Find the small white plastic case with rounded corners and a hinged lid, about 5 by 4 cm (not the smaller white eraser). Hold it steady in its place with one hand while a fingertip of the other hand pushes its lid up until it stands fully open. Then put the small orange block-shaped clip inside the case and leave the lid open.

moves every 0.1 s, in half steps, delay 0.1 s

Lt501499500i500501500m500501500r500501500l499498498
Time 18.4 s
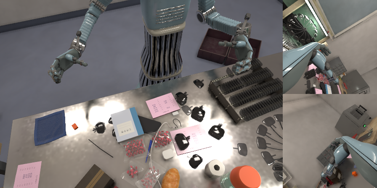C557 R413643379576495435437472428108t516523626i525655627m507655627r489656622l472656603e428638501 L581635387405483476475502597108t516477626i525345627m507345627r489344622l472344603e586664501

Lt499492502i500503500m500507501r500506501l497497497
Lt496492502i500503500
Lt494486502i500503500m500506500r500506501l498497497
Lt496486502m500504499r500505500l499497497
Lt498486502m500503499r500504500
Lt501486501r500504500
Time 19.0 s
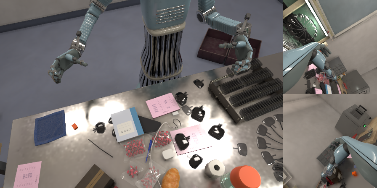C557 R413643379576495435437472428108t516523626i525655627m507655627r489656622l472656603e428638501 L581635387405483476475502597096t511463629i525349627m506353628r489352623l470344603e586664501

Lt501486501r500504499
Lt502487500
Lt502486499r500503499
Lt502486499
Lt502486498
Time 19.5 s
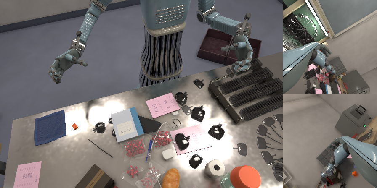C557 R413643379576495435437472428108t516523626i525655627m507655627r489656622l472656603e428638501 L581635387405483476475502597075t513443630i525349627m506355627r489358622l470344603e586664501

Lt502485497
Lt502487497
Rt507504501i500504499m500501500
Rt536527500i501518492m500513499r500505499
Rt559558483i502532480m499537490r498520493l496505495
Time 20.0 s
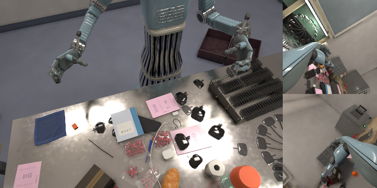C557 R413643379576495435437472428108t517523627i525656627m507655627r489656622l472656603e428638501 L581635387405483476475502597054t516422627i525349627m506355627r489359622l470344603e586664501

Rt554583457i503539468m498545482r495533484l491510489
Rt515587438i503530469m498545468r493537476l486517478
Rt484564449m499526476r494529475l487517477
Rt479531475i501506490m500510488r497512486l492508488
Rt490508495i501500500m500499501r499505493l497502496
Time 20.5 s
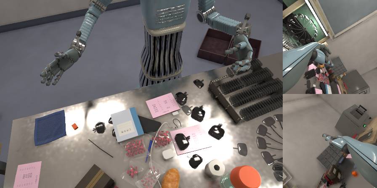C557 R413643379576495435437472428063t575628569i529702591m505713598r482699598l460670587e428638501 L581635387405483476475502597053t516421626i525349627m506355627r489359622l470344603e586664501

Rt493498508i502491514m500470527r500489513l499499501
Rt489492516i503482524m500398538r504428540l504469526
Rt480488519i502469533m501358490r509369512l516413525
Rt477486517m501385447r509374455l522391484
Rt482491507i500484513r506429432l514420448
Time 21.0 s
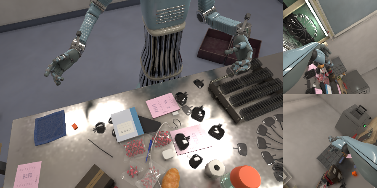C557 R413643379576495435437472428003t553630578i532685612m505613634r485629632l465637610e428638501 L581635387405483476475502597053t516421626i525349627m506355627r489359622l470344603e586664501

Rt490495501i500492506m500491473l508471450
Rt496497501m500498491l504497481
Rm500500493l502500497
R507496496504500499500t499499501r500500498l501500498 L494498493501500496500
R520490489508498498500 L487494483501500489500
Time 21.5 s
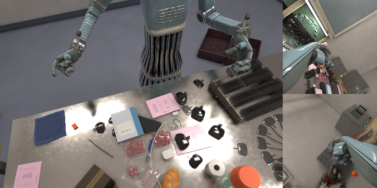C557 R413643379576495435437472428000t535619586i532667627m506562572r491558565l479557560e428638501 L581635387405483476475502597053t516421626i525349627m506355627r489359622l470344603e586664501

R535482477513496495500t500500499l500500498 L478490468502500483500
R551476467521494493500l500500498 L466486455502500475500
R565470461527492491500 L457482443502502468500
R574466457529490491500 L451480436504502466500
R579464452530490488500 L448478433503500464500e525492419
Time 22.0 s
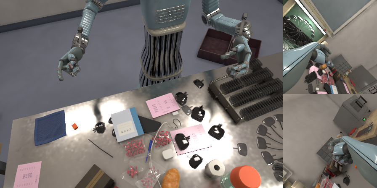C557 R424638372579501438439487422000t535619586i532667627m506562569r491558563l479557557e423632502 L574632377403501477477505597053t516421626i525349627m506355627r489359622l470344603e593663493

R579464452532490488500 L448478431503500462500e515490410
R579462452533490490500 L446478431505500462500e509486403
R579462452531490490500 L446480431505500462500e504482400
R579464452531490490500 L446480431503500462500e500476399
R579464452533490490500 L444480432503502462500e495468398
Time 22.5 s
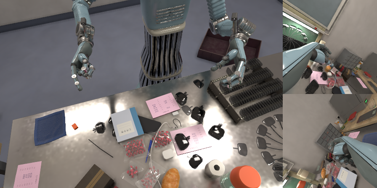C557 R447628360585508448447518417000t535619586i532667627m506562569r491558563l479557557e409622487 L559628359409535479480508598053t516421626i525349627m506355627r489359622l470344603e597659468

R579464452533490490500 L444478432503502462500
R579464452531490490500 L444480432505500462500
R580464449531490490500e482416370 L444480432505500462500
R580464449533490490500e495398371 L442480432503500462500
R569468456529492491500e506400393 L448482439501500465500
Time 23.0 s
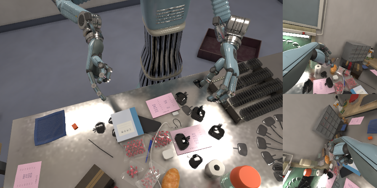C557 R469619346590513459458547422000t535619586i532667627m506562569r491558563l479557557e399605454 L545624340427565482485511598053t516421626i525349627m506355627r489359622l470344603e595648441

R559472465523492494500e515408418 L457486451503502470500
R552476470521492495500e520402433 L463488458502502475500
R546476470519494493500e524430440 L463488460500500477500e491444449
R541476467517496494500e524498440 L463490460502500477500e494438450
R544478468517496494500e528550431 L465490459502500477500e490434453
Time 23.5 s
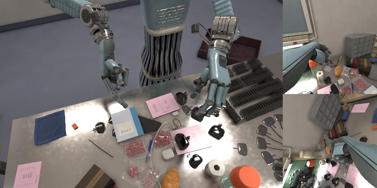C557 R485612337594515468467567433000t535619586i532667627m506562569r491558563l479557557e404581431 L534621326447583484489513599053t516421626i525349627m506355627r489359622l470344603e589632423

R550480469519494493500e537554425 L463488458500502477500e485430454
R558476467520492491500 L459486452502502475500e472420453
R562472466522492490500 L456486449503500472500e459410452
R554476468519494493500 L460488454502500475500e453424462
R541482475515494494500 L468490465501500481500
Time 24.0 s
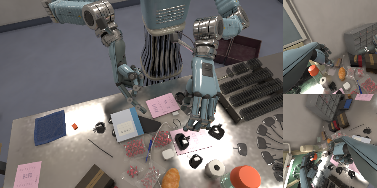C557 R499605328596513476476581446000t535619586i532667627m506562569r491558563l479557557e415592411 L524619314469594487493512599053t516421626i525349627m506355627r489359622l470344603e583611409

R529484484509496496500 L478492477499500488500
R520488491506498499500 L486494487500500492500
L495498495499500496500
hold
hold
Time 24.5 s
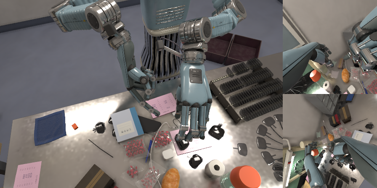C557 R507602324597513481480586454000t535619586i532667627m506562569r491558563l479557557e423593401 L519617307480597487495512599053t516421626i525349627m506355627r489359622l470344603e574602405

hold
L500500500
hold
Le516474496
Le527452493
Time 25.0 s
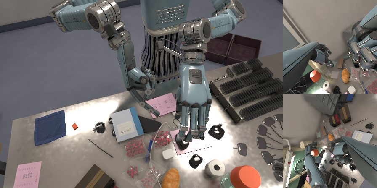C557 R506602324597512481480586453000t535619586i532667627m506562569r491558563l479557557e423593401 L519618307480597487495512599053t516421626i525349627m506355627r489359622l470344603e574602406

L500498502e525446494
Le521444495
Le518444498
Le515442500
Le509440502
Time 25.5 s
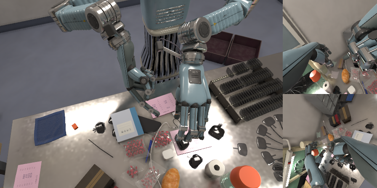C557 R506602324597512481480586453000t535619586i532667627m506562569r491558563l479557557e423593401 L519618307480597487495512599053t516421626i525349627m506355627r489359622l470344603e580588404

Le500442500
Le497442503
Le492452502
hold
L502498501l499497497
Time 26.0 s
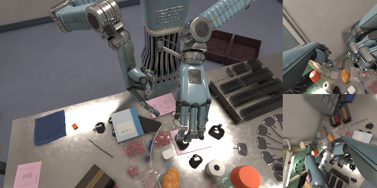C557 R506602324597513481480586453000t535619586i532667627m506562569r491558563l479557557e423593401 L519618307480597487495512599053t516421626i525349627m506355627r489359622l470344603e580573405

hold
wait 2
R500502502 L500502500
R502510500 L500510500e501520498
R502518500e503524497 L500518500e505542495
R500528500502500500500e503538495 L500528502502500500500e507554494
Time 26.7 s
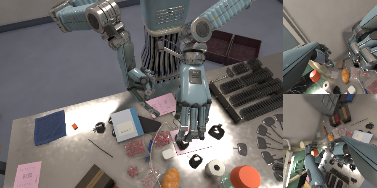C557 R506603324597512481480586453000t535619586i532667627m506562569r491558563l479557557e423593401 L519618307480597487495512599053t516421626i525349627m506355627r489359622l470344603e581574405

R500536500e501544496 L500536500e509562494
R500540500e499548496 L500542500e508568492
R500546500e499552496 L502550500e508572492
R500554500e500556498 L502556500e508576492
R502550500e500550498 L500550500e506568492
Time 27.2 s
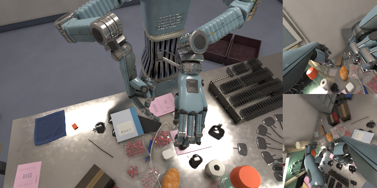C557 R506614324597512481480586454000t535619586i532667627m506562569r491558563l479557557e423606400 L519629307480597488495511599053t516421626i525349627m506355627r489359622l470344603e582592403

R502542501e499544496 L498540500e506556492
R500540502e497544497 L500542502e506558492
R500542502e499544496 L500542502e508558492
R500542500e499544494 L500542500e506556492
R500542500e499544494 L500542500e506558490
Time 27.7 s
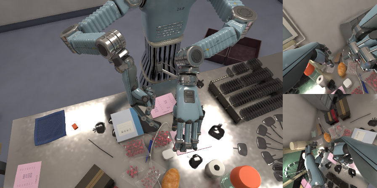C557 R507627323597512481480586454000t535619586i532667627m506562569r491558563l479557557e423619399 L519642307480597488495511599053t516421626i525349627m506355627r489359622l470344603e584609400

R500544500e499546494 L500544502e506562490
R502542500e499544494 L502542500e506558490
R502540501e499542494 L500542500e506556490
R500538502e497542495 L500540500e506556490
R500542500e497544495 L500542502e506560490
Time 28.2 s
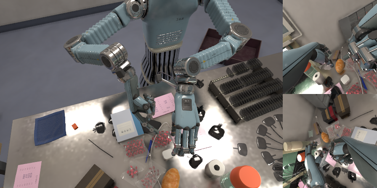C557 R507639323597512481480586454000t535619586i532667627m506562569r491558563l479557557e422631398 L519654307480597488495512599053t516421626i525349627m506355627r489359622l470344603e586625398

R500544500e497544495 L500544500e506560490
R500544502e497544495 L500544500e503562489
R500542502e497544495 L500542502e503562489
R500542500e497542495 L500540502e503560489
R500540500e497540495 L500540500l499497497e503558489
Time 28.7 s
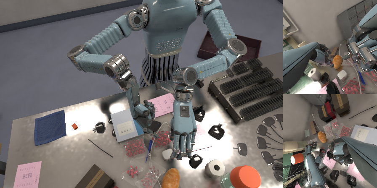C557 R507651323597512481480586454000t535619586i532667627m506562569r491558563l479557557e421643397 L519666307480597488495511599053t516421626i525349627m506355627r489359622l470344603e587642395

R500538502e497538495 L500540500e503556489
R500536502e497538495 L500536502e503556489
R500536502e497538495 L500536502e501558487
R500538502e497540495 L498540500e501562487
R500542502e497542495 L500542500e499566488
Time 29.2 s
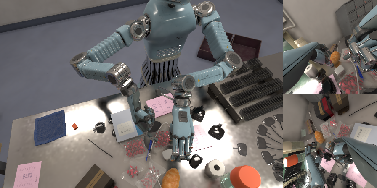C557 R507662323597512481480586454000t535619586i532667627m506562569r491558563l479557557e420654396 L519677307480597488495512599053t516421626i525349627m506355627r489359622l470343602e588658392

R500540502e497540495 L500540502l499497497e497566488
R500532502e497536495 L500532502e497562488
R502528500e496532493 L500532502e495560487
R503508489e502498500 L504502493
R504532484 Ll499497497
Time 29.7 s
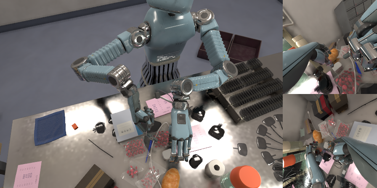C557 R506664326597511481481585452000t535619586i532667627m506562569r491558563l479557557e418660396 L519682308480597487495513599053t516421626i525349627m506355627r489359622l470342602e588669389

R506516490 L503506495500500500500
hold
L504506499l499497497
L501502498e504492499
R501502498 L501502498e506486499
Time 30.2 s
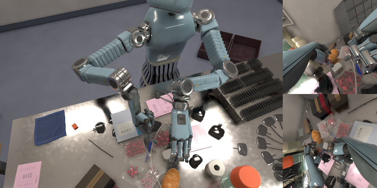C557 R506668324597512481480586454000t535619586i532667627m506562569r491558563l479557557e419661395 L519682307480597487495513599053t516421626i525349627m506355627r489359622l469341600e587668389

Ll499497497e508484498
hold
hold
hold
hold
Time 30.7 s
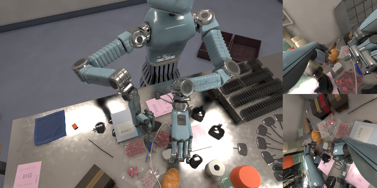C557 R506668323597512481480586454000t535619586i532667627m506562569r491558563l479557557e419661395 L519682307480597487495512599053t516421626i525349627m506355627r489359622l468337597e588666389

hold
L500500500e506486499
Le516458496
L499498502e519438495
Le518432498
Le512430499
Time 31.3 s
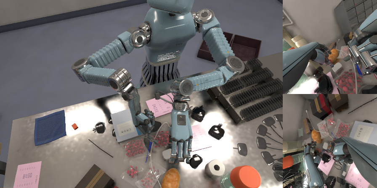C557 R506668323597512481480586454000t535619586i532667627m506562569r491558563l479557557e419661395 L519682307480597487495512599053t516421626i525349627m506355627r489359622l468337596e591658388

Le509430502
Le503430503
Le499442504
L502498501
hold
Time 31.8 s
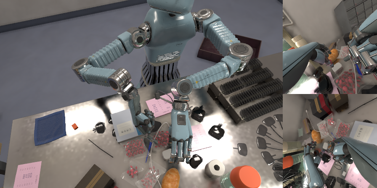C557 R506668323597512481480586454000t535619586i532667627m506562569r491558563l479557557e419661395 L518682307480597487495512599053t516421626i525349627m506355627r489359622l468337596e592640388

hold
hold
R502506501 L496514501
R506514500 L492528502
R508522500 L492534502
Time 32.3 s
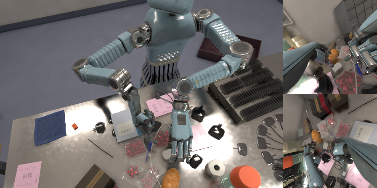C557 R507669324597512481480586454000t535619586i532667627m506562569r491558563l479557557e419661395 L519683307480597487495512599053t516421626i525349627m506355627r489359622l468337596e592640388

R508526500 L493530504
R506526500 L495526503
R506524500 L497520503
R509520502 L500518500e498502500
R506518500 L500518502e500504500
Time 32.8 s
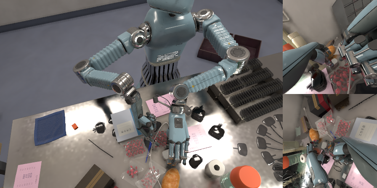C557 R509675323597512481480586454000t535619586i532667627m506562569r491558563l479557557e419665395 L517691307480597487495512599053t516421626i525349627m506355627r489359622l468337596e591645388

R504514501 L500516500
R502510501500502500500 L500516500
hold
L500502502
hold
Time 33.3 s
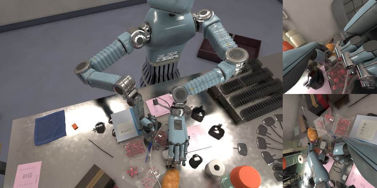C557 R510679323597512480480586454000t535619586i532667627m506562569r491558563l479557557e420667395 L517695307480597487495512599053t516421626i525349627m506355627r489359622l468337596e591646388

hold
hold
hold
hold
hold
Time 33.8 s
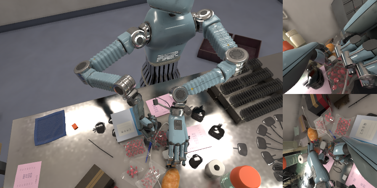C557 R510679323597512480480586454000t535619586i532667627m506562569r491558563l479557557e420667395 L517695307480597487495512599053t516421626i525349627m506355627r489359622l468337596e591647388

hold
hold
hold
hold
hold
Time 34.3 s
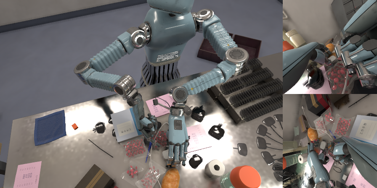C557 R510679323597512480480586454000t535619586i532667627m506562569r491558563l479557557e420667395 L517695307480597487495512599053t516421626i525349627m506355627r489359622l468337596e591647388

hold
hold
hold
L500500500502502500500
L500502500
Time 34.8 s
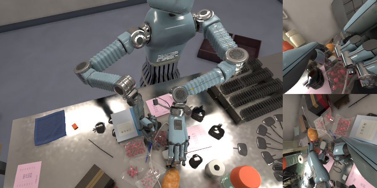C557 R510679323597512480480586454000t535619586i532667627m506562569r491558563l479557557e420667395 L517695307480597487495512599053t516421626i525349627m506355627r489359622l468337596e591647388

L500504500504500499500
L498506500504500499500
L498504500504500499500
L500504500
L500502500502500500500
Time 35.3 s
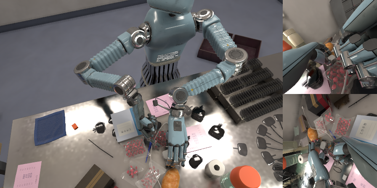C557 R510679323597512480480586454000t535619586i532667627m506562569r491558563l479557557e420667395 L516697307481598491496509600053t516421626i525349627m506355627r489359622l468337596e590647387

L500504500504502499500
hold
hold
hold
hold
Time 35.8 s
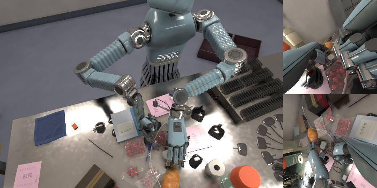C557 R510679323597512480480586454000t535619586i532667627m506562569r491558563l479557557e420667395 L516697307481598493497507600053t516421626i525349627m506355627r489359622l468337596e589647387

hold
Li500501500m500502500r500501500
Li500505500m500509500r500509501
hold
Li500505500r500508501
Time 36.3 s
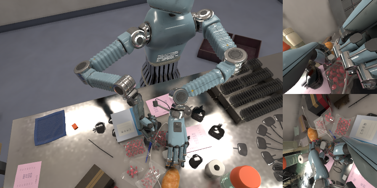C557 R510679323597512480480586454000t535619586i532667627m506562569r491558563l479557557e420667395 L516697307481598493497507600051t516421626i525351627m506357627r489361622l468337596e589646387

Li500504500r500505500
Li500504500
hold
hold
hold
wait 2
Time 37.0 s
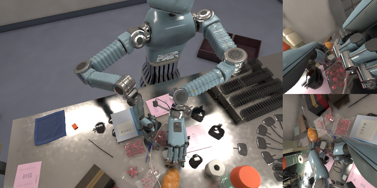C557 R510679323597512480480586454000t535619586i532667627m506562569r491558563l479557557e420667395 L516697307481598493497507600044t516421626i525358627m506363627r489370623l468337596e589647387

Lt500498499i500503500m500503500r500503500
Lt503484494i501511502m500511500r500510500
Lt503484494i503511502m502511500r499510500
Lt503484493i503511501m502510499r499510500
Lt502484493i503511501m503511499r498510500
Lt501483493i503511501r498510500
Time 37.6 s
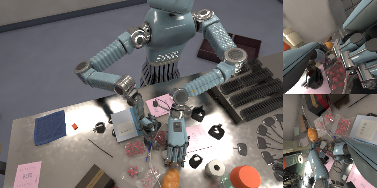C557 R510679323597512480480586454000t535619586i532667627m506562569r491558563l479557557e420667395 L516697307481598493497507600035t518417625i528363628m508369627r488376623l468337596e589647387

Lt500483493i502511501r499510500
Lt499483493i502511501m500511499
Lt498483493i502511501
hold
hold
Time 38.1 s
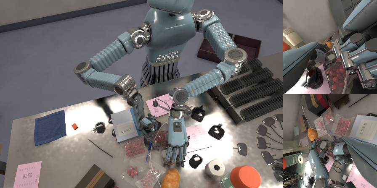C557 R510679323597512480480586454000t535619586i532667627m506562569r491558563l479557557e420667395 L516697307481598493497507600033t514417624i533366628m512368627r486382623l468337597e589647387

Lt509485494i496510501
Lm498513499r500502500
Lt510485494r500502500
Lt508485494m498512499r500506499
Lt504484494m498511499r500505499
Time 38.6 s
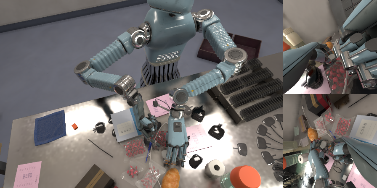C557 R510679323597512480480586454000t535619586i532667627m506562569r491558563l479557557e420667395 L516697307481598493497507600034t519417624i531365628m512369627r487387623l468337597e589647387

Lt500484494
hold
hold
hold
hold
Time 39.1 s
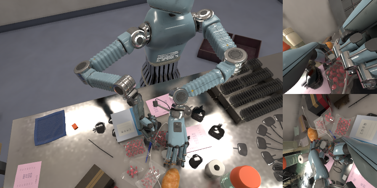C557 R510679323597512480480586454000t535619586i532667627m506562569r491558563l479557557e420667395 L516697307481598493497507600034t518417625i531365628m511369627r487391622l468337597e589647387

hold
hold
hold
hold
hold
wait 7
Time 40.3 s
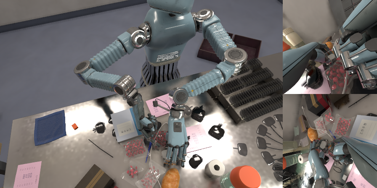C557 R510679323597512480480586454000t535619586i532667627m506562569r491558563l479557557e420667395 L516697307481598493497507600034t518417625i531365628m511369627r487391622l468337597e589647387

hold
hold
hold
hold
hold
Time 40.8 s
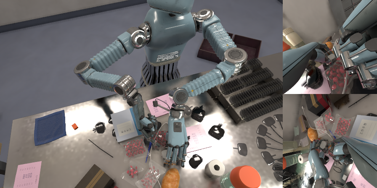C557 R510679323597512480480586454000t535619586i532667627m506562569r491558563l479557557e420667395 L516697307481598493497507600034t518417625i531365628m511369627r487391622l468337597e589647387

hold
hold
hold
hold
hold
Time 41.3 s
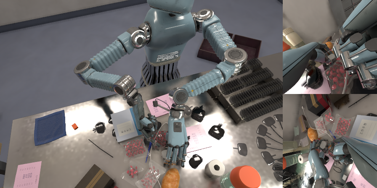C557 R510679323597512480480586454000t535619586i532667627m506562569r491558563l479557557e420667395 L516697307481598493497507600034t518417625i531365628m511369627r487391622l468337597e589647387

hold
hold
hold
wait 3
R508506498 L500502500
R516512496
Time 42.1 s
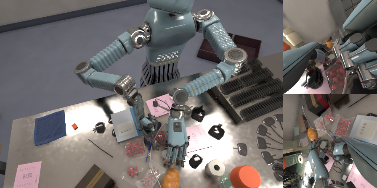C557 R510679323597512480480586454000t535619586i532667627m506562569r491558563l479557557e420667395 L516697307481598493497507600034t518417625i531365628m511369627r487391622l468337597e589647387

R517516496 L500504502
R517516496 L500506502
R513512495
R509508494 L500508500
Ri500500499
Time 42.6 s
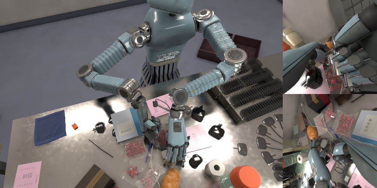C557 R514682322597512480480586454000t535619586i532667627m506562569r491558563l479557557e423670392 L516698307481598492497507600034t518417625i531365628m511369627r487391622l468337597e589647387

R502500500
hold
L502508501
hold
Ri499500500
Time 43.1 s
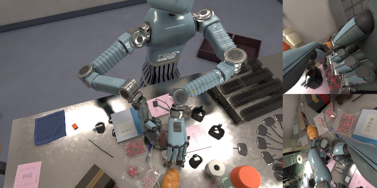C557 R514683321597512480480586454000t535619586i532667627m506562569r491558563l479557557e423670392 L516698307481598492497508600033t518417625i531365628m511369627r487391622l468337597e590647387

hold
R501500496
R502500491
R503498489 L500508500
R502494491i501500501
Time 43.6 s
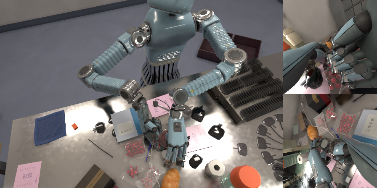C557 R514683321597512480480586454000t535619586i531667627m506562569r491558563l479557557e423670391 L516698307481598492497508600033t518417625i531365628m511369627r487391622l468337597e590647387

R502490493i502500501
R502488493i503500501
R502490493i504500500
Ri505500500
Ri506500499
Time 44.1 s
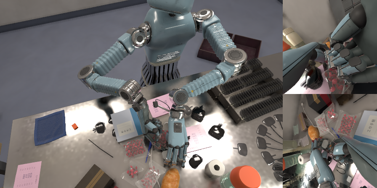C557 R515681319597513480479587455000t535619586i529667628m506562569r491558563l479557557e425669390 L517698306481598492496508600034t518416625i531364628m511368626r487391622l468337597e589647387

hold
Ri506500499
Lt502485493
Ri506500500 Lt501485493
Lt500485494
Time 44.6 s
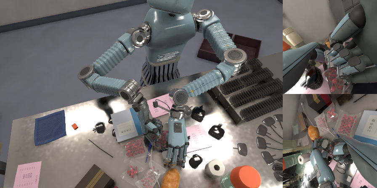C557 R515681319597513480479587456000t535619586i531667627m506562569r491558563l479557557e425669390 L517698306481598492496508600033t518416624i531364628m511368626r487391622l468337597e589647387

Ri506500500 Lt500486494
hold
R499494496
hold
L500508506
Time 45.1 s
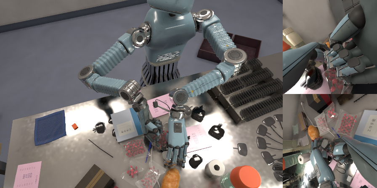C557 R515681319597513480480587456000t535619586i532666627m506562569r491558563l479557557e425669390 L517698306481598492496508600033t516415623i531364628m511367626r487391622l468337597e589647387

hold
Ri505501499
hold
hold
R499492494
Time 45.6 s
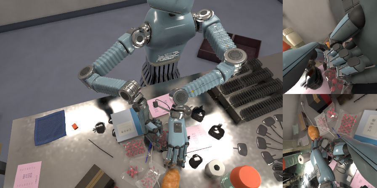C557 R515681319597513481480587456000t535619586i532666627m506562569r491558563l479557557e425669390 L517698306481598492496508600033t516414623i531363628m511366627r487391622l468337597e589647387

R500488492 L498510507
R500484490
R500482490 L498512509
R500482490i507500500 L498514509
R499480488i508499500 L498516509
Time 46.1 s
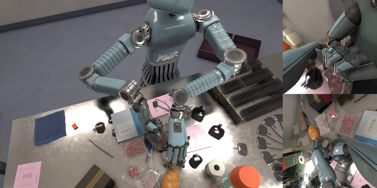C557 R515680319597513481480588457000t535619586i530668626m506562569r491558563l479557557e426669389 L517698306481598492496508600033t516414623i531363628m511366627r487391622l468337597e589647387

hold
Ri509497501
R501500496i506500499 Lt505488495r500501500
Ri504502498 Lt506488496r500504500
Lt507488496r500505499
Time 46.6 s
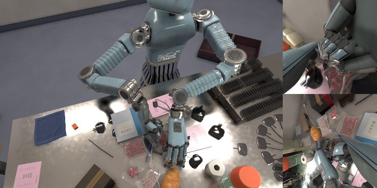C557 R515678318597513480479587456000t535619586i535663629m506562569r491558563l479557557e426668388 L517698307481598491496508600033t516414623i531363628m511366626r487391622l468337597e589648387

Ri503504498 Lr500506499
Ri503505498
Ri502505498 Lt502488494m498513500r500504499
Ri501505497
Ri501505497
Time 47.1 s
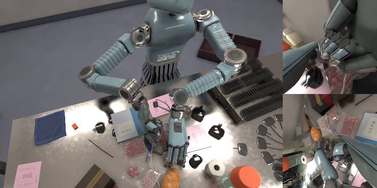C557 R515677318597513480479587455000t535619586i535664629m506562569r491558563l479557557e426668388 L517698307481598492496508600034t519414624i531362628m511366626r487398620l468337597e590648387

Ri500506496
hold
Ri501506496
Ri502506496
hold
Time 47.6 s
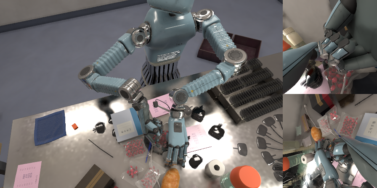C557 R515677318597513480479587455000t535619586i532666628m506562569r491558563l479557557e426668388 L517698307481598491496508600033t519414622i531362628m511366626r487399620l468337597e590648387

hold
hold
hold
hold
hold
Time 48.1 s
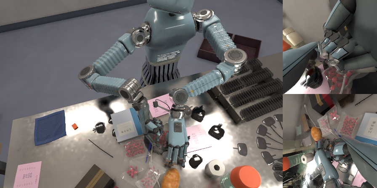C557 R515677318597513480479587455000t535619586i531667627m506562569r491558563l479557557e426668388 L517698307481598491496508600033t519414622i531362628m511366626r487399620l468337597e590648387

Ri504505497
hold
hold
hold
hold
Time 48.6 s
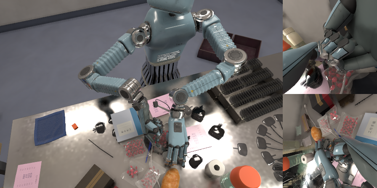C557 R515677318597513480479587455000t535619586i531667627m506562569r491558563l479557557e426668388 L517698307481598491496508600033t519414622i531362628m511366626r487399620l468337597e590648387

Ri504506496
hold
R500500494498498499500
R500498492495496497500
R499494488495494497500i505505496
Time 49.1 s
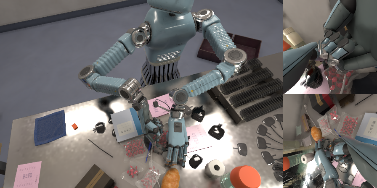C557 R515677318597513480480587455000t535619586i531667627m506562569r491558563l479557557e426668388 L517698307481598491496508600033t519414622i531362628m511366626r487399620l468337597e590648387

R499494488497494497500
R500494485497494495500
R499496486495494495500
R498498484495494497500
R499496486497494497500i502502499
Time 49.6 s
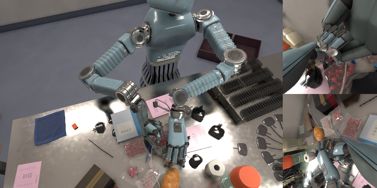C557 R515675316598509485484586452000t535619586i533669625m506562569r491558563l479557557e426669388 L517699307481598492496507600034t519415622i531362628m511367626r487399620l468337597e589648387

R499494486497494495500
R499494486495494495500
R499496488i502499501
Ri501498501
Ri502498502
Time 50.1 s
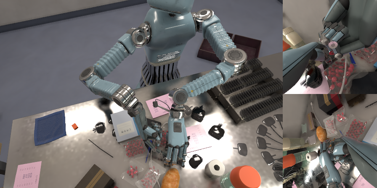C557 R514674313599506489489586450000t535619586i533671625m506562569r491558563l479557557e427670387 L517699307481598492496507600035t519415623i531361628m511367625r487399620l468337597e589648387

Ri502498501
Ri502497502
Ri502499500
Ri502498501
Ri502498501
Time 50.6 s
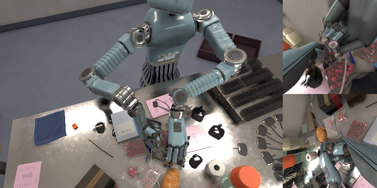C557 R514674313599506489489586450000t535619586i532668626m506562569r491558563l479557557e427670387 L517698307481598492496507600035t519416623i531361628m511367625r487399620l468337597e589648387

Ri502497501
hold
hold
hold
R500502502i502499501 L499508504
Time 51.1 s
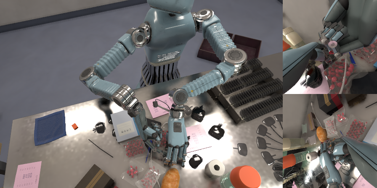C557 R514674313599506489489586450000t535619586i532665627m506562569r491558563l479557557e427670387 L517699307481598492496507600035t519416623i532362628m511367625r487399620l468337597e590648387

R500504506 L499504504
R498504509i502500500 L500502502
R498504509i501502499 L500500502
hold
Ri501503499
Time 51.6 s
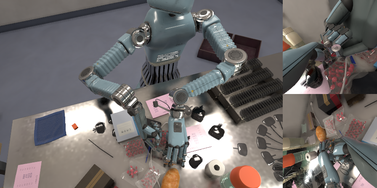C557 R514675314599506489489586449000t535619586i533664628m506562569r491558563l479557557e426670389 L517698307481598493497507600035t519416623i532362628m511368626r487399620l468337597e590647387

Ri501503499
hold
R500500500i500503498 Lt499501501i500495500m501492500r502491502
Ri500503497 Lt496501501i500493499m501490499
Ri500503497 Lt495501501i500491498m500490499r502490502
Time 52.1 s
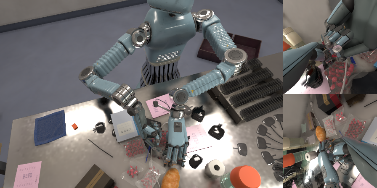C557 R514675314599506489489586449000t535619586i532668627m506562569r491558563l479557557e426670389 L517698307481598493497507600038t518416623i532359628m511365626r488395621l468337596e590647387

Ri500500499 Lt495501501i500492498m500490499r501490501
Ri499498501 Lt499501501i501496500m500496501r501490501
Ri499498502 Lt502501501m500499501r501490501
Li501501502m500502501r501490500
Ri500499501 Lt502500500r500490500
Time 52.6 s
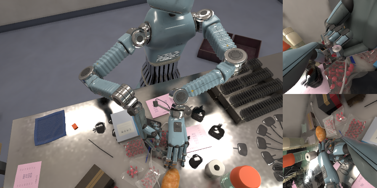C557 R514675314599506489489585449000t535619586i532668626m506562569r491558563l479557557e426670389 L517698307481598493497507600048t515417625i533351627m511355626r490381622l468337596e590647387

Lr498490500
Lt502501500m500501500r498490500
Lt502501501r497490499
Lt501501501r498490499
Lt499501501r499490498
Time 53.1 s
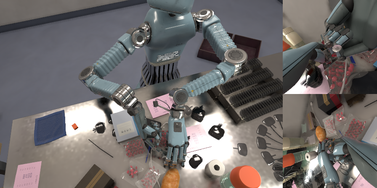C557 R514675314599506489489585449000t535619586i532667627m506562569r491558563l479557557e426670389 L517698307481598493497507600048t518418625i533352628m511356626r487365622l468337596e590647387

Lt498501500r501495500
Lt497501500r502500501
hold
Lt498500500r501503501
Lt499500500
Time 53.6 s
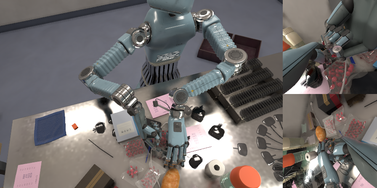C557 R514675314599506489489585449000t535619586i532667627m506562569r491558563l479557557e426670389 L517698307481598493497507600048t515418625i533352628m511356626r489361622l468337596e590647387

Lt501501500
Lt503501500
Lt504501501
Lt504501501
Lt502502501
Lt500502500
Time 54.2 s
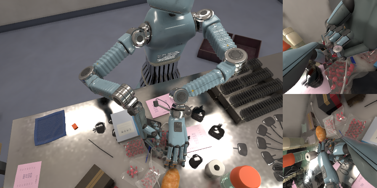C557 R514675314599506489489585449000t535619586i532667627m506562569r491558563l479557557e426670389 L517698307481598493497507600048t519418626i533352628m511356626r489361622l468337596e590647387

Lt497501500
Lt495501500
L500502502t493500500
Lt494500500
Lt496501500
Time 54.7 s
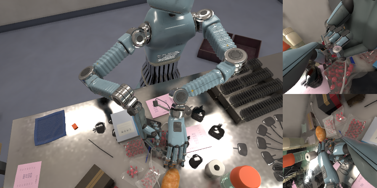C557 R514675314599506489489585449000t535619586i532667627m506562569r491558563l479557557e426670389 L516698308481598493497507600048t514418625i533352628m511356626r489361622l468337596e590647387

L502504500t500502500
Lt505502501
Lt506502501
Lt506502501
Lt506502501
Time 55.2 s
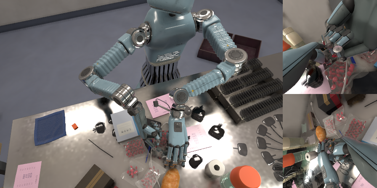C557 R514675314599506489489585449000t535619586i532667627m506562569r491558563l479557557e426670389 L517698307481598493497507600048t517419626i533352628m511356626r489361622l468337596e590647387

Lt504502501
L498502500t500501500
Lt495501500
Lt493500500
L500502502t493500500
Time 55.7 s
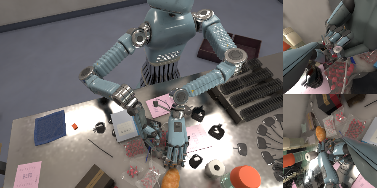C557 R514675314599506489489586449000t535619586i532667627m506562569r491558563l479557557e426670389 L517698307481598493497507600049t519419626i533352628m511356626r489361622l468337596e590647387

Lt494500499
hold
Lt500501500
Lt504502501
Lt506502502
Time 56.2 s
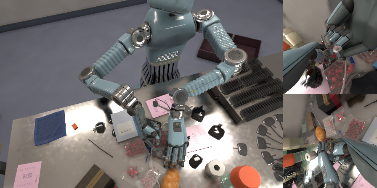C557 R514675314599506489489585449000t535619586i532667627m506562569r491558563l479557557e426670389 L517698307481598493497507600048t513418625i533352628m511356626r489361622l468337596e590647387

Lt506502502
Lt506502501
hold
Lt501501500
Lt496501500
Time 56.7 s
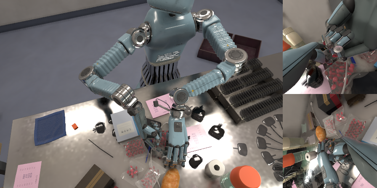C557 R514675314599506489489585449000t535619586i532667627m506562569r491558563l479557557e426670389 L517698307481598493497507600050t521420626i533352628m511356626r489361622l468337596e590647387

Lt493500500
hold
L502492500t493500500
L503480497
L502472493t499501500i498500500e498480500
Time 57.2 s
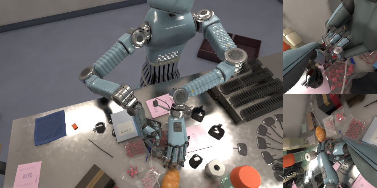C557 R514675314599506489489586449000t535619586i532667627m506562569r491558563l479557557e426670389 L517697307481598493497506600049t513419626i533352628m511356626r489361622l468337596e590647387

L502476491t503501501i496500500m498499501e496480501
L503488487t505500501i495499500m497499501
L503498487i495499500m496499501
L500504492i496499499
L501508498
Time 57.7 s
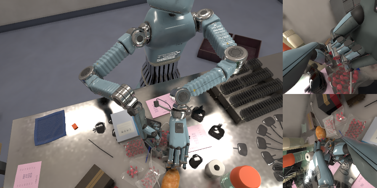C557 R514675314599506489489586449000t535619586i532667627m506562569r491558563l479557557e426670389 L517693304481598493497506600051t516420626i527350628m508355627r489361622l468337596e589644387

L500508500
L500508500
L500508500
hold
hold
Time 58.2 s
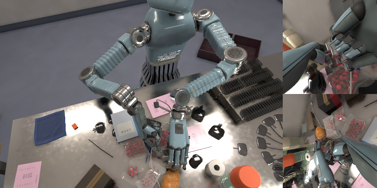C557 R514675314599506489489585449000t535619586i532667627m506562569r491558563l479557557e426670389 L517694304481598493497507600051t516420626i525350627m507355627r489361622l468337596e589645387

hold
hold
hold
hold
R500498494
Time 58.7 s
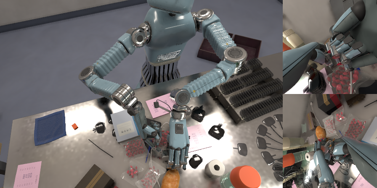C557 R514675314599506489489585449000t535619586i532667627m506562569r491558563l479557557e426670389 L517694304481598493497507600051t516420626i525350627m507355627r489361622l468337596e589645387

R503496489
R503498487
R502498485
R500498485
R501500487
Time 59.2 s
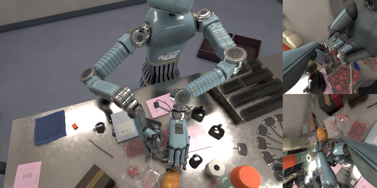C557 R514675311599506489489586449000t535619586i532667627m506562569r491558563l479557557e427670387 L517694304481598493497507600051t516420626i525350627m507355627r489361622l468337596e589645387

R501502487
R501502487 Lt499501500
hold
R501500498
Ri501502499
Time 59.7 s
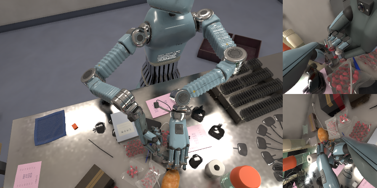C557 R514675309599506489489586449000t535619586i531665628m506562569r491558563l479557557e429670386 L517695304481598493497507600049t516418625i525350627m507355627r489361622l468337596e589645387

L500506502t500502501
Ri501502498
Ri501503498 Lt501502501
R500500498
hold
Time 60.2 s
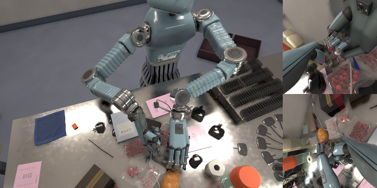C557 R515675309599506489489586449000t535619586i531666627m506562569r491558563l479557557e429670386 L517695304481598493497507600049t517418626i525350627m507355627r489361622l468337596e589645387

Ri502503498
Lt499502501
R491494504499498502500
R478486510497496505500 Lt498502500
R465476517496494507500 Lt498502500
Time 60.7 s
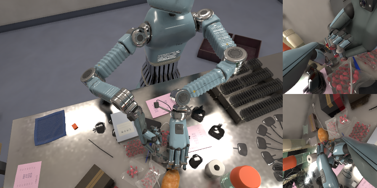C557 R513674309599507490489585449000t535619586i533668626m506562569r491558563l479557557e429670386 L517695304481598493497507600049t517418626i525350627m507355627r489361622l468337596e589645387

R454468524494494510500i499499501 L500506502t498502500
R449464525492490510500i499498501 Lt498502501
R449466525493488512500 Lt499502501
R450472521492486516500 L500498502t500502501
R452478516487482522500 L500490502t501502501
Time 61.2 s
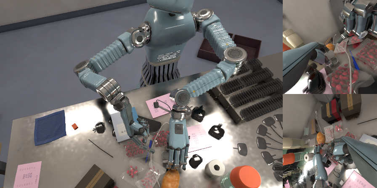C557 R500666316599517497485580443000t535619586i532667627m506562569r491558563l479557557e421663393 L517695304481598493497507600049t516418626i525350627m507355627r489361622l468337596e589645387

R453484512485480524500 L501478498t502502501
R453490510486478526500 L503470495
R454492507484478529500 L503462495t500501500
R457492509484478529500 L503454495t499500500
R457490509484478527500 L508444500e503462505
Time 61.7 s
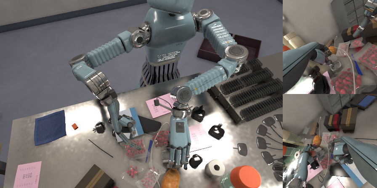C557 R487664319590541512480567429000t535619586i532667627m506562569r491558563l479557557e417656397 L518687303481598493497507600052t517421626i525350627m507355627r489361622l468337596e589642387

R457492509484478527500 L512436505500498500500
R457492511484478527500 L529436517500496500500
R457494511484478529500 L553446530500494500500
R459492510484480529500 L570452542500494500500
R460492512484480527500 L579456550500494500500
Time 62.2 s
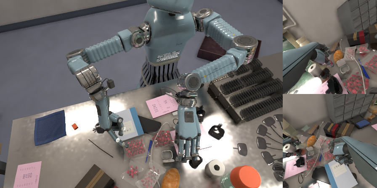C557 R474663322573565522481550416000t535619586i532667627m506562569r491558563l479557557e414651402 L526672307481598492493507600051t516420626i525350627m507355627r489361622l468337596e595633390

R458492513484478527500 L581458552500492500500e574468541
R457494511484478529500 L581462552502492500500e571470546
R459494510484478529500 L578462549502492500500e561474545
R460494512484478529500 L571464544502494500500e557480546
R460496514484478529500 L559470539502494500500e548484542
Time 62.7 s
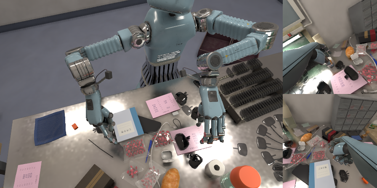C557 R461662325549584523489532406000t535619586i532667627m506562569r491558563l479557557e412652406 L548661320482598490486508599052t516421626i525350627m507355627r489361622l468337596e614625402

R460496514484478527500 L549476531e535486534
R460500514484478527500 L536484522502496500500e527490526
R462504514484478529500 L524490515
R465508515484478529500 L513492509
R465510517484478527500 L505496505
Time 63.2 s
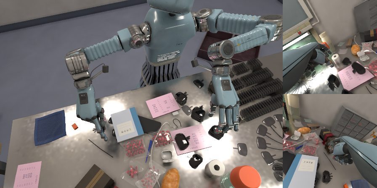C557 R449663328521597516503516401000t535619586i532667627m506562569r491558563l479557557e410657411 L558656327482598490483507598052t516421626i525350627m507355627r489361622l468337596e624622410

R465514517484478527500
R466518519486480528500
R468520520486480528500
R468520520484478529500
R467522518484478527500
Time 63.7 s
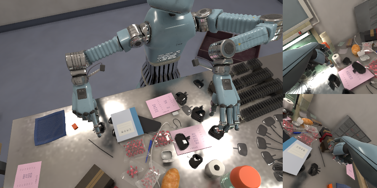C557 R438667333493600503520504402000t535619586i532667627m506562569r491558563l479557557e408668417 L558655327482598490483507598052t516421626i525350627m507355627r489361622l468337596e624622411

R468522520486478526500
R468524520486478528500
R466524521484478529500
R466522521484478527500
R466522521484478527500
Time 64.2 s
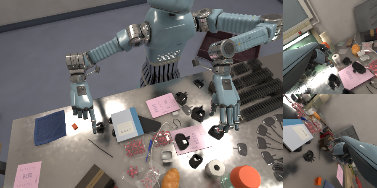C557 R428674337469594484541497409000t535619586i532667627m506562569r491558563l479557557e409680428 L558656327482598490483507598052t516421626i525350627m507355627r489361622l468337596e624622411

R466524521484478529500
R466526521486478528500
R466524519486480526500
R467522518485482524500
R473520517489484521500
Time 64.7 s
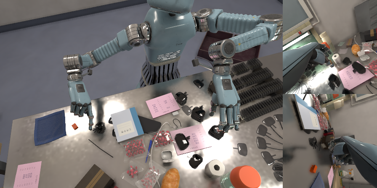C557 R417679342452579463559497419000t535619586i532667627m506562569r491558563l479557557e412691440 L558655327482598490483507598052t516421626i525350627m507355627r489361622l468337596e624622411

R477516514490486517500
R482512509493490512500
R489508507496494509500
R495502503497496505500
R499500502
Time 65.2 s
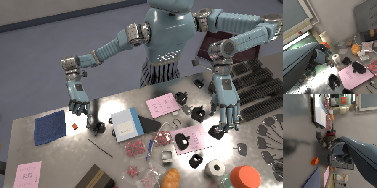C557 R412683344447570452567500426000t535619586i532667627m506562569r491558563l479557557e414696447 L558655327482598490483507598052t516421626i525350627m507355627r489361622l468337596e624622411

hold
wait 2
Rt500498504i499499501
Rt498485520i494497501m501501502r500501501
Rt492449541i489493501m501502505r500502503l501501501
Rt488426538i490492500m501505508r500501504l501501502
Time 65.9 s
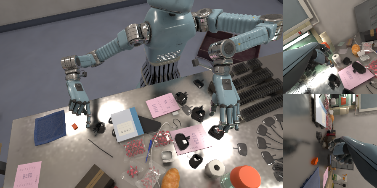C557 R412683344447569451567500426000t534616592i530666627m506562569r491558563l479557557e415696448 L558655327482598490483507598052t516421626i525350627m507355627r489361622l468337596e624622411

Rt485429522i491492500m501503508r500503507l501502505
Rt488453504i494496499m500503507l501501504
Rt493475498m500503505
Rt497485497l501501501
Rr499502501
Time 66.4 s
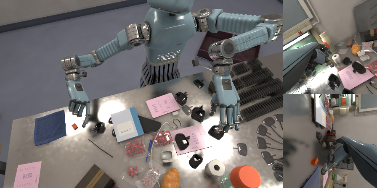C557 R412683344447569451567500426064t517531629i517655627m507567580r491561570l479559562e415696448 L558655327482598490483507598052t516421626i525350627m507355627r489361622l468337596e624622411

Rl501501501
hold
Rt500499499
hold
hold
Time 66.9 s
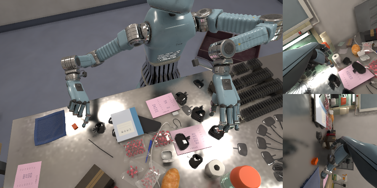C557 R412683344447569451567500426073t516523627i516656627m507569582r490563571l479560563e415696448 L558655327482598490483507598052t516421626i525350627m507355627r489361622l468337596e624622411

R497508497t500503500i500496500
R492516494t500509502i500487500
R490522492t500510501
R490524492500502502500t500511500i500488500
R492522492t500512500i500488500
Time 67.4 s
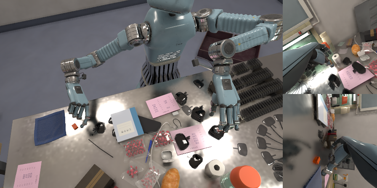C557 R410686342447569452567500426058t516531628i516643627m507569582r490563571l479560563e415697448 L558655327482598490483507598052t516421626i525350627m507355627r489361622l468337596e624622411

R492522492t500510500i500487500
R490524492i500488500
R490522492i500488500
R492516494t500504498i500495500
R495512495t500508500i500495500
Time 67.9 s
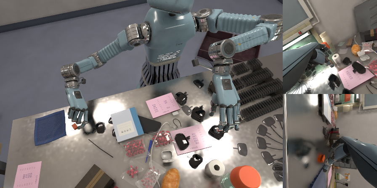C557 R408693340446569452566500425038t516542628i516624627m507569582r490563571l479560563e417699448 L558655327482598490483507598052t516421626i525350627m507355627r489361622l468337596e624622411

R497510497t500512500i500496500
R497510497t500512500
R495508497t499501500i500499500
R496508499t499501500i500496500m500499497r500500498l501501498
R498508499t499505499i500499500m500499500r500500501l501500500
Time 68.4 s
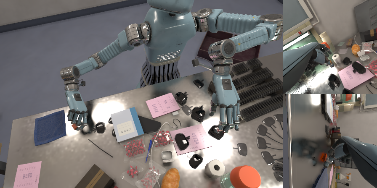C557 R406695339446569452566500425026t517552628i516620627m507570582r490563571l479560563e418700447 L558655327482598490483507598052t516421626i525350627m507355627r489361622l468337596e624622411

R498510499t500505500r500500501
R497510497t500505500r500500501
R498508499
hold
R500500500
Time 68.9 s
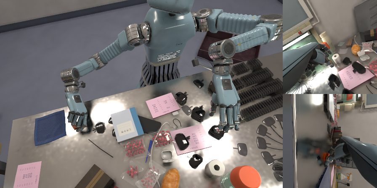C557 R406698338446569452566500425021t517557628i516619627m507570582r491563572l480560563e418701448 L558656327482598490483507598052t516421626i525350627m507355627r489361622l468337596e624622411

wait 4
Rt499505499i500495500
Rt499511498
Rt499511499i500495500
Rt499505499i500495500
Rt499504501i500495500
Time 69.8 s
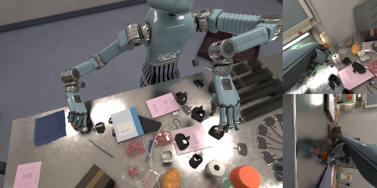C557 R406698338446569452566500425009t517566627i516614627m507570582r491563572l480560563e418701447 L558655327482598490483507598052t516421626i525350627m507355627r489361622l468337596e624622411

Rt499501500i500499500m500499499
Rt499504499i500496499m500499497r500500497l500501498
Rt499506498i501493499m500499496r500499496l501500496
Rm501499496
Rt500507499i501493500m501499496r500500496l501500496
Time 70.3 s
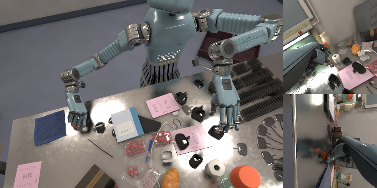C557 R406698338446569452566500425005t517568626i516610627m507570580r491562569l479561560e418701447 L558655327482598490483507598052t516421626i525350627m507355627r489361622l468337596e624622411

Rm501499496r500500496l501500497
Ri501493499l501500497
Rt499505499i501494499r499500496l501500497
Rt499504499r499500496l500500497
R500498500t499503499i501495499l500500497
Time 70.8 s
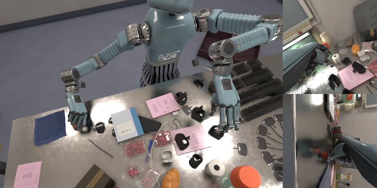C557 R406698338446569452566500425004t518569626i516610628m507569579r491562563l479561555e418701447 L558655327482598490483507598052t516421626i525350627m507355627r489361622l468337596e624622411

R500488500m500499496r499501497l500501497
R500476502t499505500i501494499
R502462501t499507499i501492498m500499496l500501498
R504452499i501491498r500502498
R510442498t499506499i501492499m501499496
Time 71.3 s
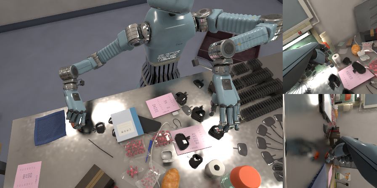C557 R406692338446569452566500425004t517569626i517610627m507569578r490562560l478562552e417699446 L558655327482598490483507598052t516421626i525350627m507355627r489361622l468337596e624622411

R516440496t499505499i501494499e484472475
R516444496t499504499r499502499
R514452497i501495499
R510466498i501494499
R508476498t499507499i501492498m500499496
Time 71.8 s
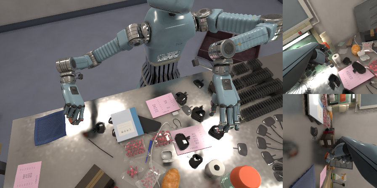C557 R409678337446569452566500425004t517568626i517610627m507569578r490565558l478562551e412691441 L558656327482598490483507598052t516421626i525350627m507355627r489361622l468337596e624622411

R504488499
Ri501491498
Ri501492499
Rt499506499m501499496
Rt499505499i500494499
R505500497
R519502487500494500500
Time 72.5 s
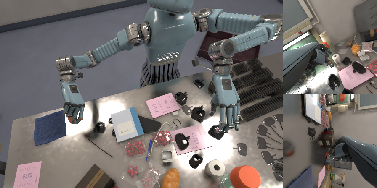C557 R410676337446569452566500425004t517569626i516609627m507569577r490565558l478562551e411690440 L558655327482598490483507598052t516421626i525350627m507355627r489361622l468337596e624622411

R539506476500486500500
R561512464502480500500e505502464
R581512453500476498500e508502451
R600512446500470498500e509498444
R616510446500464500500e511492435
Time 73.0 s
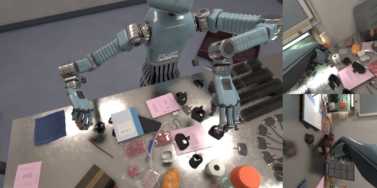C557 R423678328453570446576500435004t517569626i516609627m507569577r490565558l478562551e412690432 L558656327482598490483507598052t516421626i525350627m507355627r489361622l468337596e624622411

R629508447500460500500
R638506451500460498500
R644502456500458498500
R646500464500458500500e523472420
R643498471500460498500e525466426
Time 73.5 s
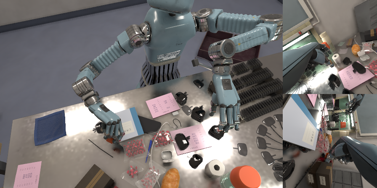C557 R459680313475570433594501466004t517569626i516609627m507569577r490565558l478562551e416686413 L558655327482598490483507598052t516421626i525350627m507355627r489361622l468337596e624622411

R635498479501462498500e530468429
R624498486501466498500e531468435
R611500491500470498500e531468443
R597498492500472498500e529468450
R583498494500476498500e526466456
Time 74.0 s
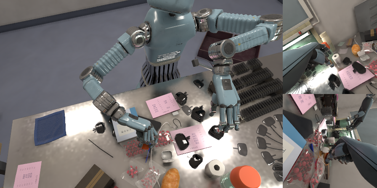C557 R495681307497571430600501498004t517569626i516609627m507569577r490565558l478562551e424676394 L558656327482598490483507598052t516421626i525350627m507355627r489361622l468337596e624622411

R566502494500482498500e522468464
R552500495500486498500e516470473
R538502495501488498500e515476478
R526500496500492500500e511478485
R517500496500496500500e506484490
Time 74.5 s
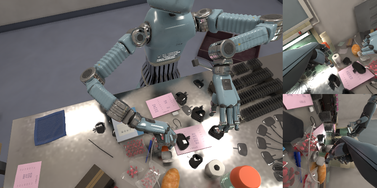C557 R513681305509572431599501514004t517569626i516609627m507569577r490565558l478562551e429667384 L558656327482598490483507598052t516421626i525350627m507355627r489361622l468337596e624622411

R510500498e503490495
R504500499
hold
hold
hold
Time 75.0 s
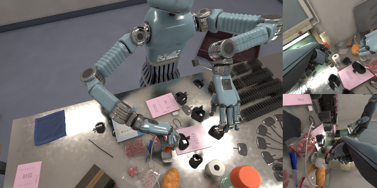C557 R515681305510572431599501516004t517569626i516609627m507569577r490565558l478562551e430665383 L558655327482598490483507598052t516421626i525350627m507355627r489361622l468337596e624622411

R500512498
R501526496
R500534494
R500534494
R501528496
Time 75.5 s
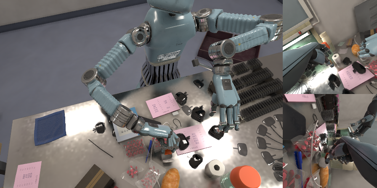C557 R515687303511572431599501516004t517569626i516609627m507569577r490565558l478562551e431667383 L558656327482598490483507598052t516421626i525350627m507355627r489361622l468337596e624622411

R501520498
R500514500
R500512500
R500512500
R500512500500498500500
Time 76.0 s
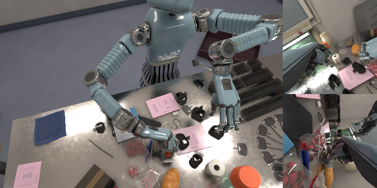C557 R516692303511572431599501516004t517569626i516609627m507569577r490565558l478562551e432671383 L558655327482598490483507598052t516421626i525350627m507355627r489361622l468337596e624622411

R500512500
R500510502
hold
hold
R500500500
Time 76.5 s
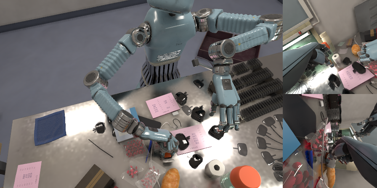C557 R516695303511572431599501517004t517569626i516609627m507569577r490565558l478562551e432672384 L558655327482598490483507598052t516421626i525350627m507355627r489361622l468337596e624622411

hold
hold
Rt498505500i502494499
Rt498504500i502495499
Ri501496499
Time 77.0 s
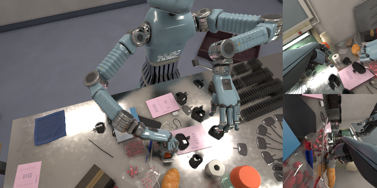C557 R516694302511572431599501517003t517569626i516610627m507568577r490565558l478562551e432672384 L558656327482598490483507598052t516421626i525350627m507355627r489361622l468337596e624622411

Rt498503499m501499496r500500501
Rt498501500i500497500r500499502l501500501
Rt498502499r500499504l502500503
Rr500499504l502499503
Rl501499503
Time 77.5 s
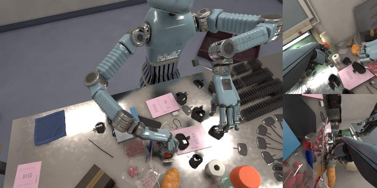C557 R516694303511572431599501517004t517568627i516610627m507568577r490564561l479562553e432672384 L558655327482598490483507598052t516421626i525350627m507355627r489361622l468337596e624622411

hold
Ri501496500r500500501
Rt499503500i501497500m500499497l501500500
Rt499501500i500499500m500500499
Rt500499500i500501500m500500499r500500499l500500499
Rt500497500i500503500m500500499
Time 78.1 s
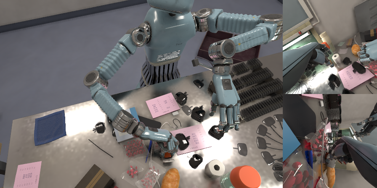C557 R516694303511572431599501517004t517568627i516610627m507568577r490563563l479561556e432672384 L558655327482598490483507598052t516421626i525350627m507355627r489361622l468337596e624622411

Ri500503500m500500499
hold
Ri500502500l501500500
Ri500502500
hold
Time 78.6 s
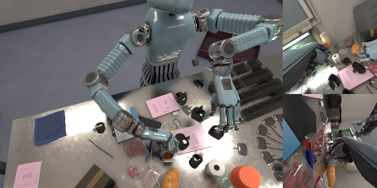C557 R516694303511572431599501517008t518566627i516612627m506568578r491563562l478561555e432672384 L558655327482598490483507598052t516421626i525350627m507355627r489361622l468337596e624622411

Ri500502500
hold
Rm500499500
hold
R500498500t500495500i500505501m500500501r500500501l500500501
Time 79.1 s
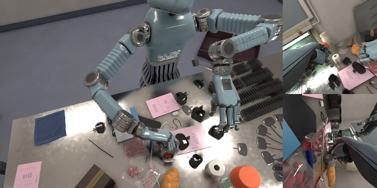C557 R516695302511572431599501517009t518566627i516614627m506568578r491563562l479561555e432672384 L558655327482598490483507598052t516421626i525350627m507355627r489361622l468337596e624622411

R500490502t499486500i500519500m500501502r500499504l500500502
R501478504t499472499i500535498m500501503r500498505l500501504
R499464504t499469500i501532498r500498505
R498452507500502500500t499473499i501518499r500499504l501501503
R490446517500504500500t499486499i500504501r500500503e481464507
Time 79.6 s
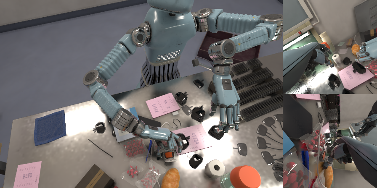C557 R516690303511572431599501517046t517544628i516646626m506569581r491561567l478561558e432670383 L558655327482598490483507598052t516421626i525350627m507355627r489361622l468337596e624622411

R482444525500504500500t500497500m501500500r500501502l501500502e469456518
R470444538500508500500t499496500r500501502e459456533
R459446549500510500500i500499500e450452548
R454452557500512500500r500501501l501499501e447444559
R456454554500512500500e449438566
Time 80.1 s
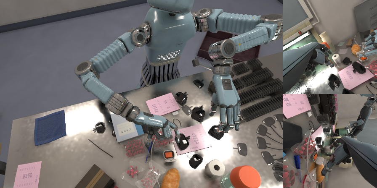C557 R509675311506572431599501510063t516530628i516650627m507569582r491562571l479562561e422659390 L558655327482598490483507598052t516421626i525350627m507355627r489361622l468337596e624622411

R459458551500510500500t500500499l501499501e457430566
R462462547502510500500e467436566
R468466539502508500500e477452555
R473472533500506500500
R478478528500506500500
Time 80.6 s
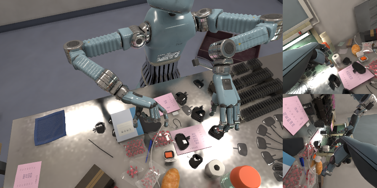C557 R498664325500572430600501500064t516528627i516649627m507569582r491563571l479561562e412642408 L558655327482598490483507598052t516421626i525350627m507355627r489361622l468337596e624622411

R479480522500506500500
R483484516
R488490511500504500500
R493494506
hold
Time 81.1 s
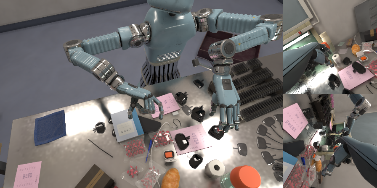C557 R493660330497571430600500496064t516528626i516649627m507569582r491563571l479561562e409647413 L558656327482598490483507598052t516421626i525350627m507355627r489361622l468337596e624622411

hold
hold
hold
hold
hold
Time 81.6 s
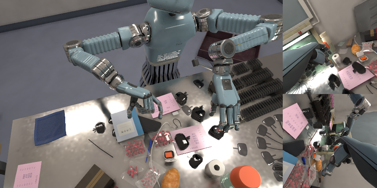C557 R493659331496572430600500495064t516528626i516649627m507569582r491563571l479561562e409647413 L558655327482598490483507598052t516421626i525350627m507355627r489361622l468337596e624622411

hold
hold
hold
hold
hold
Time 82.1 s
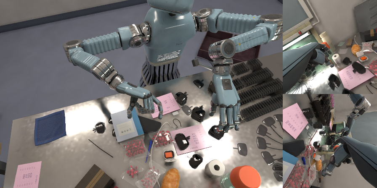C557 R493659330496572430600500495064t516528626i516649627m507569582r491563571l479561562e409647413 L558655327482598490483507598052t516421626i525350627m507355627r489361622l468337596e624622411

done
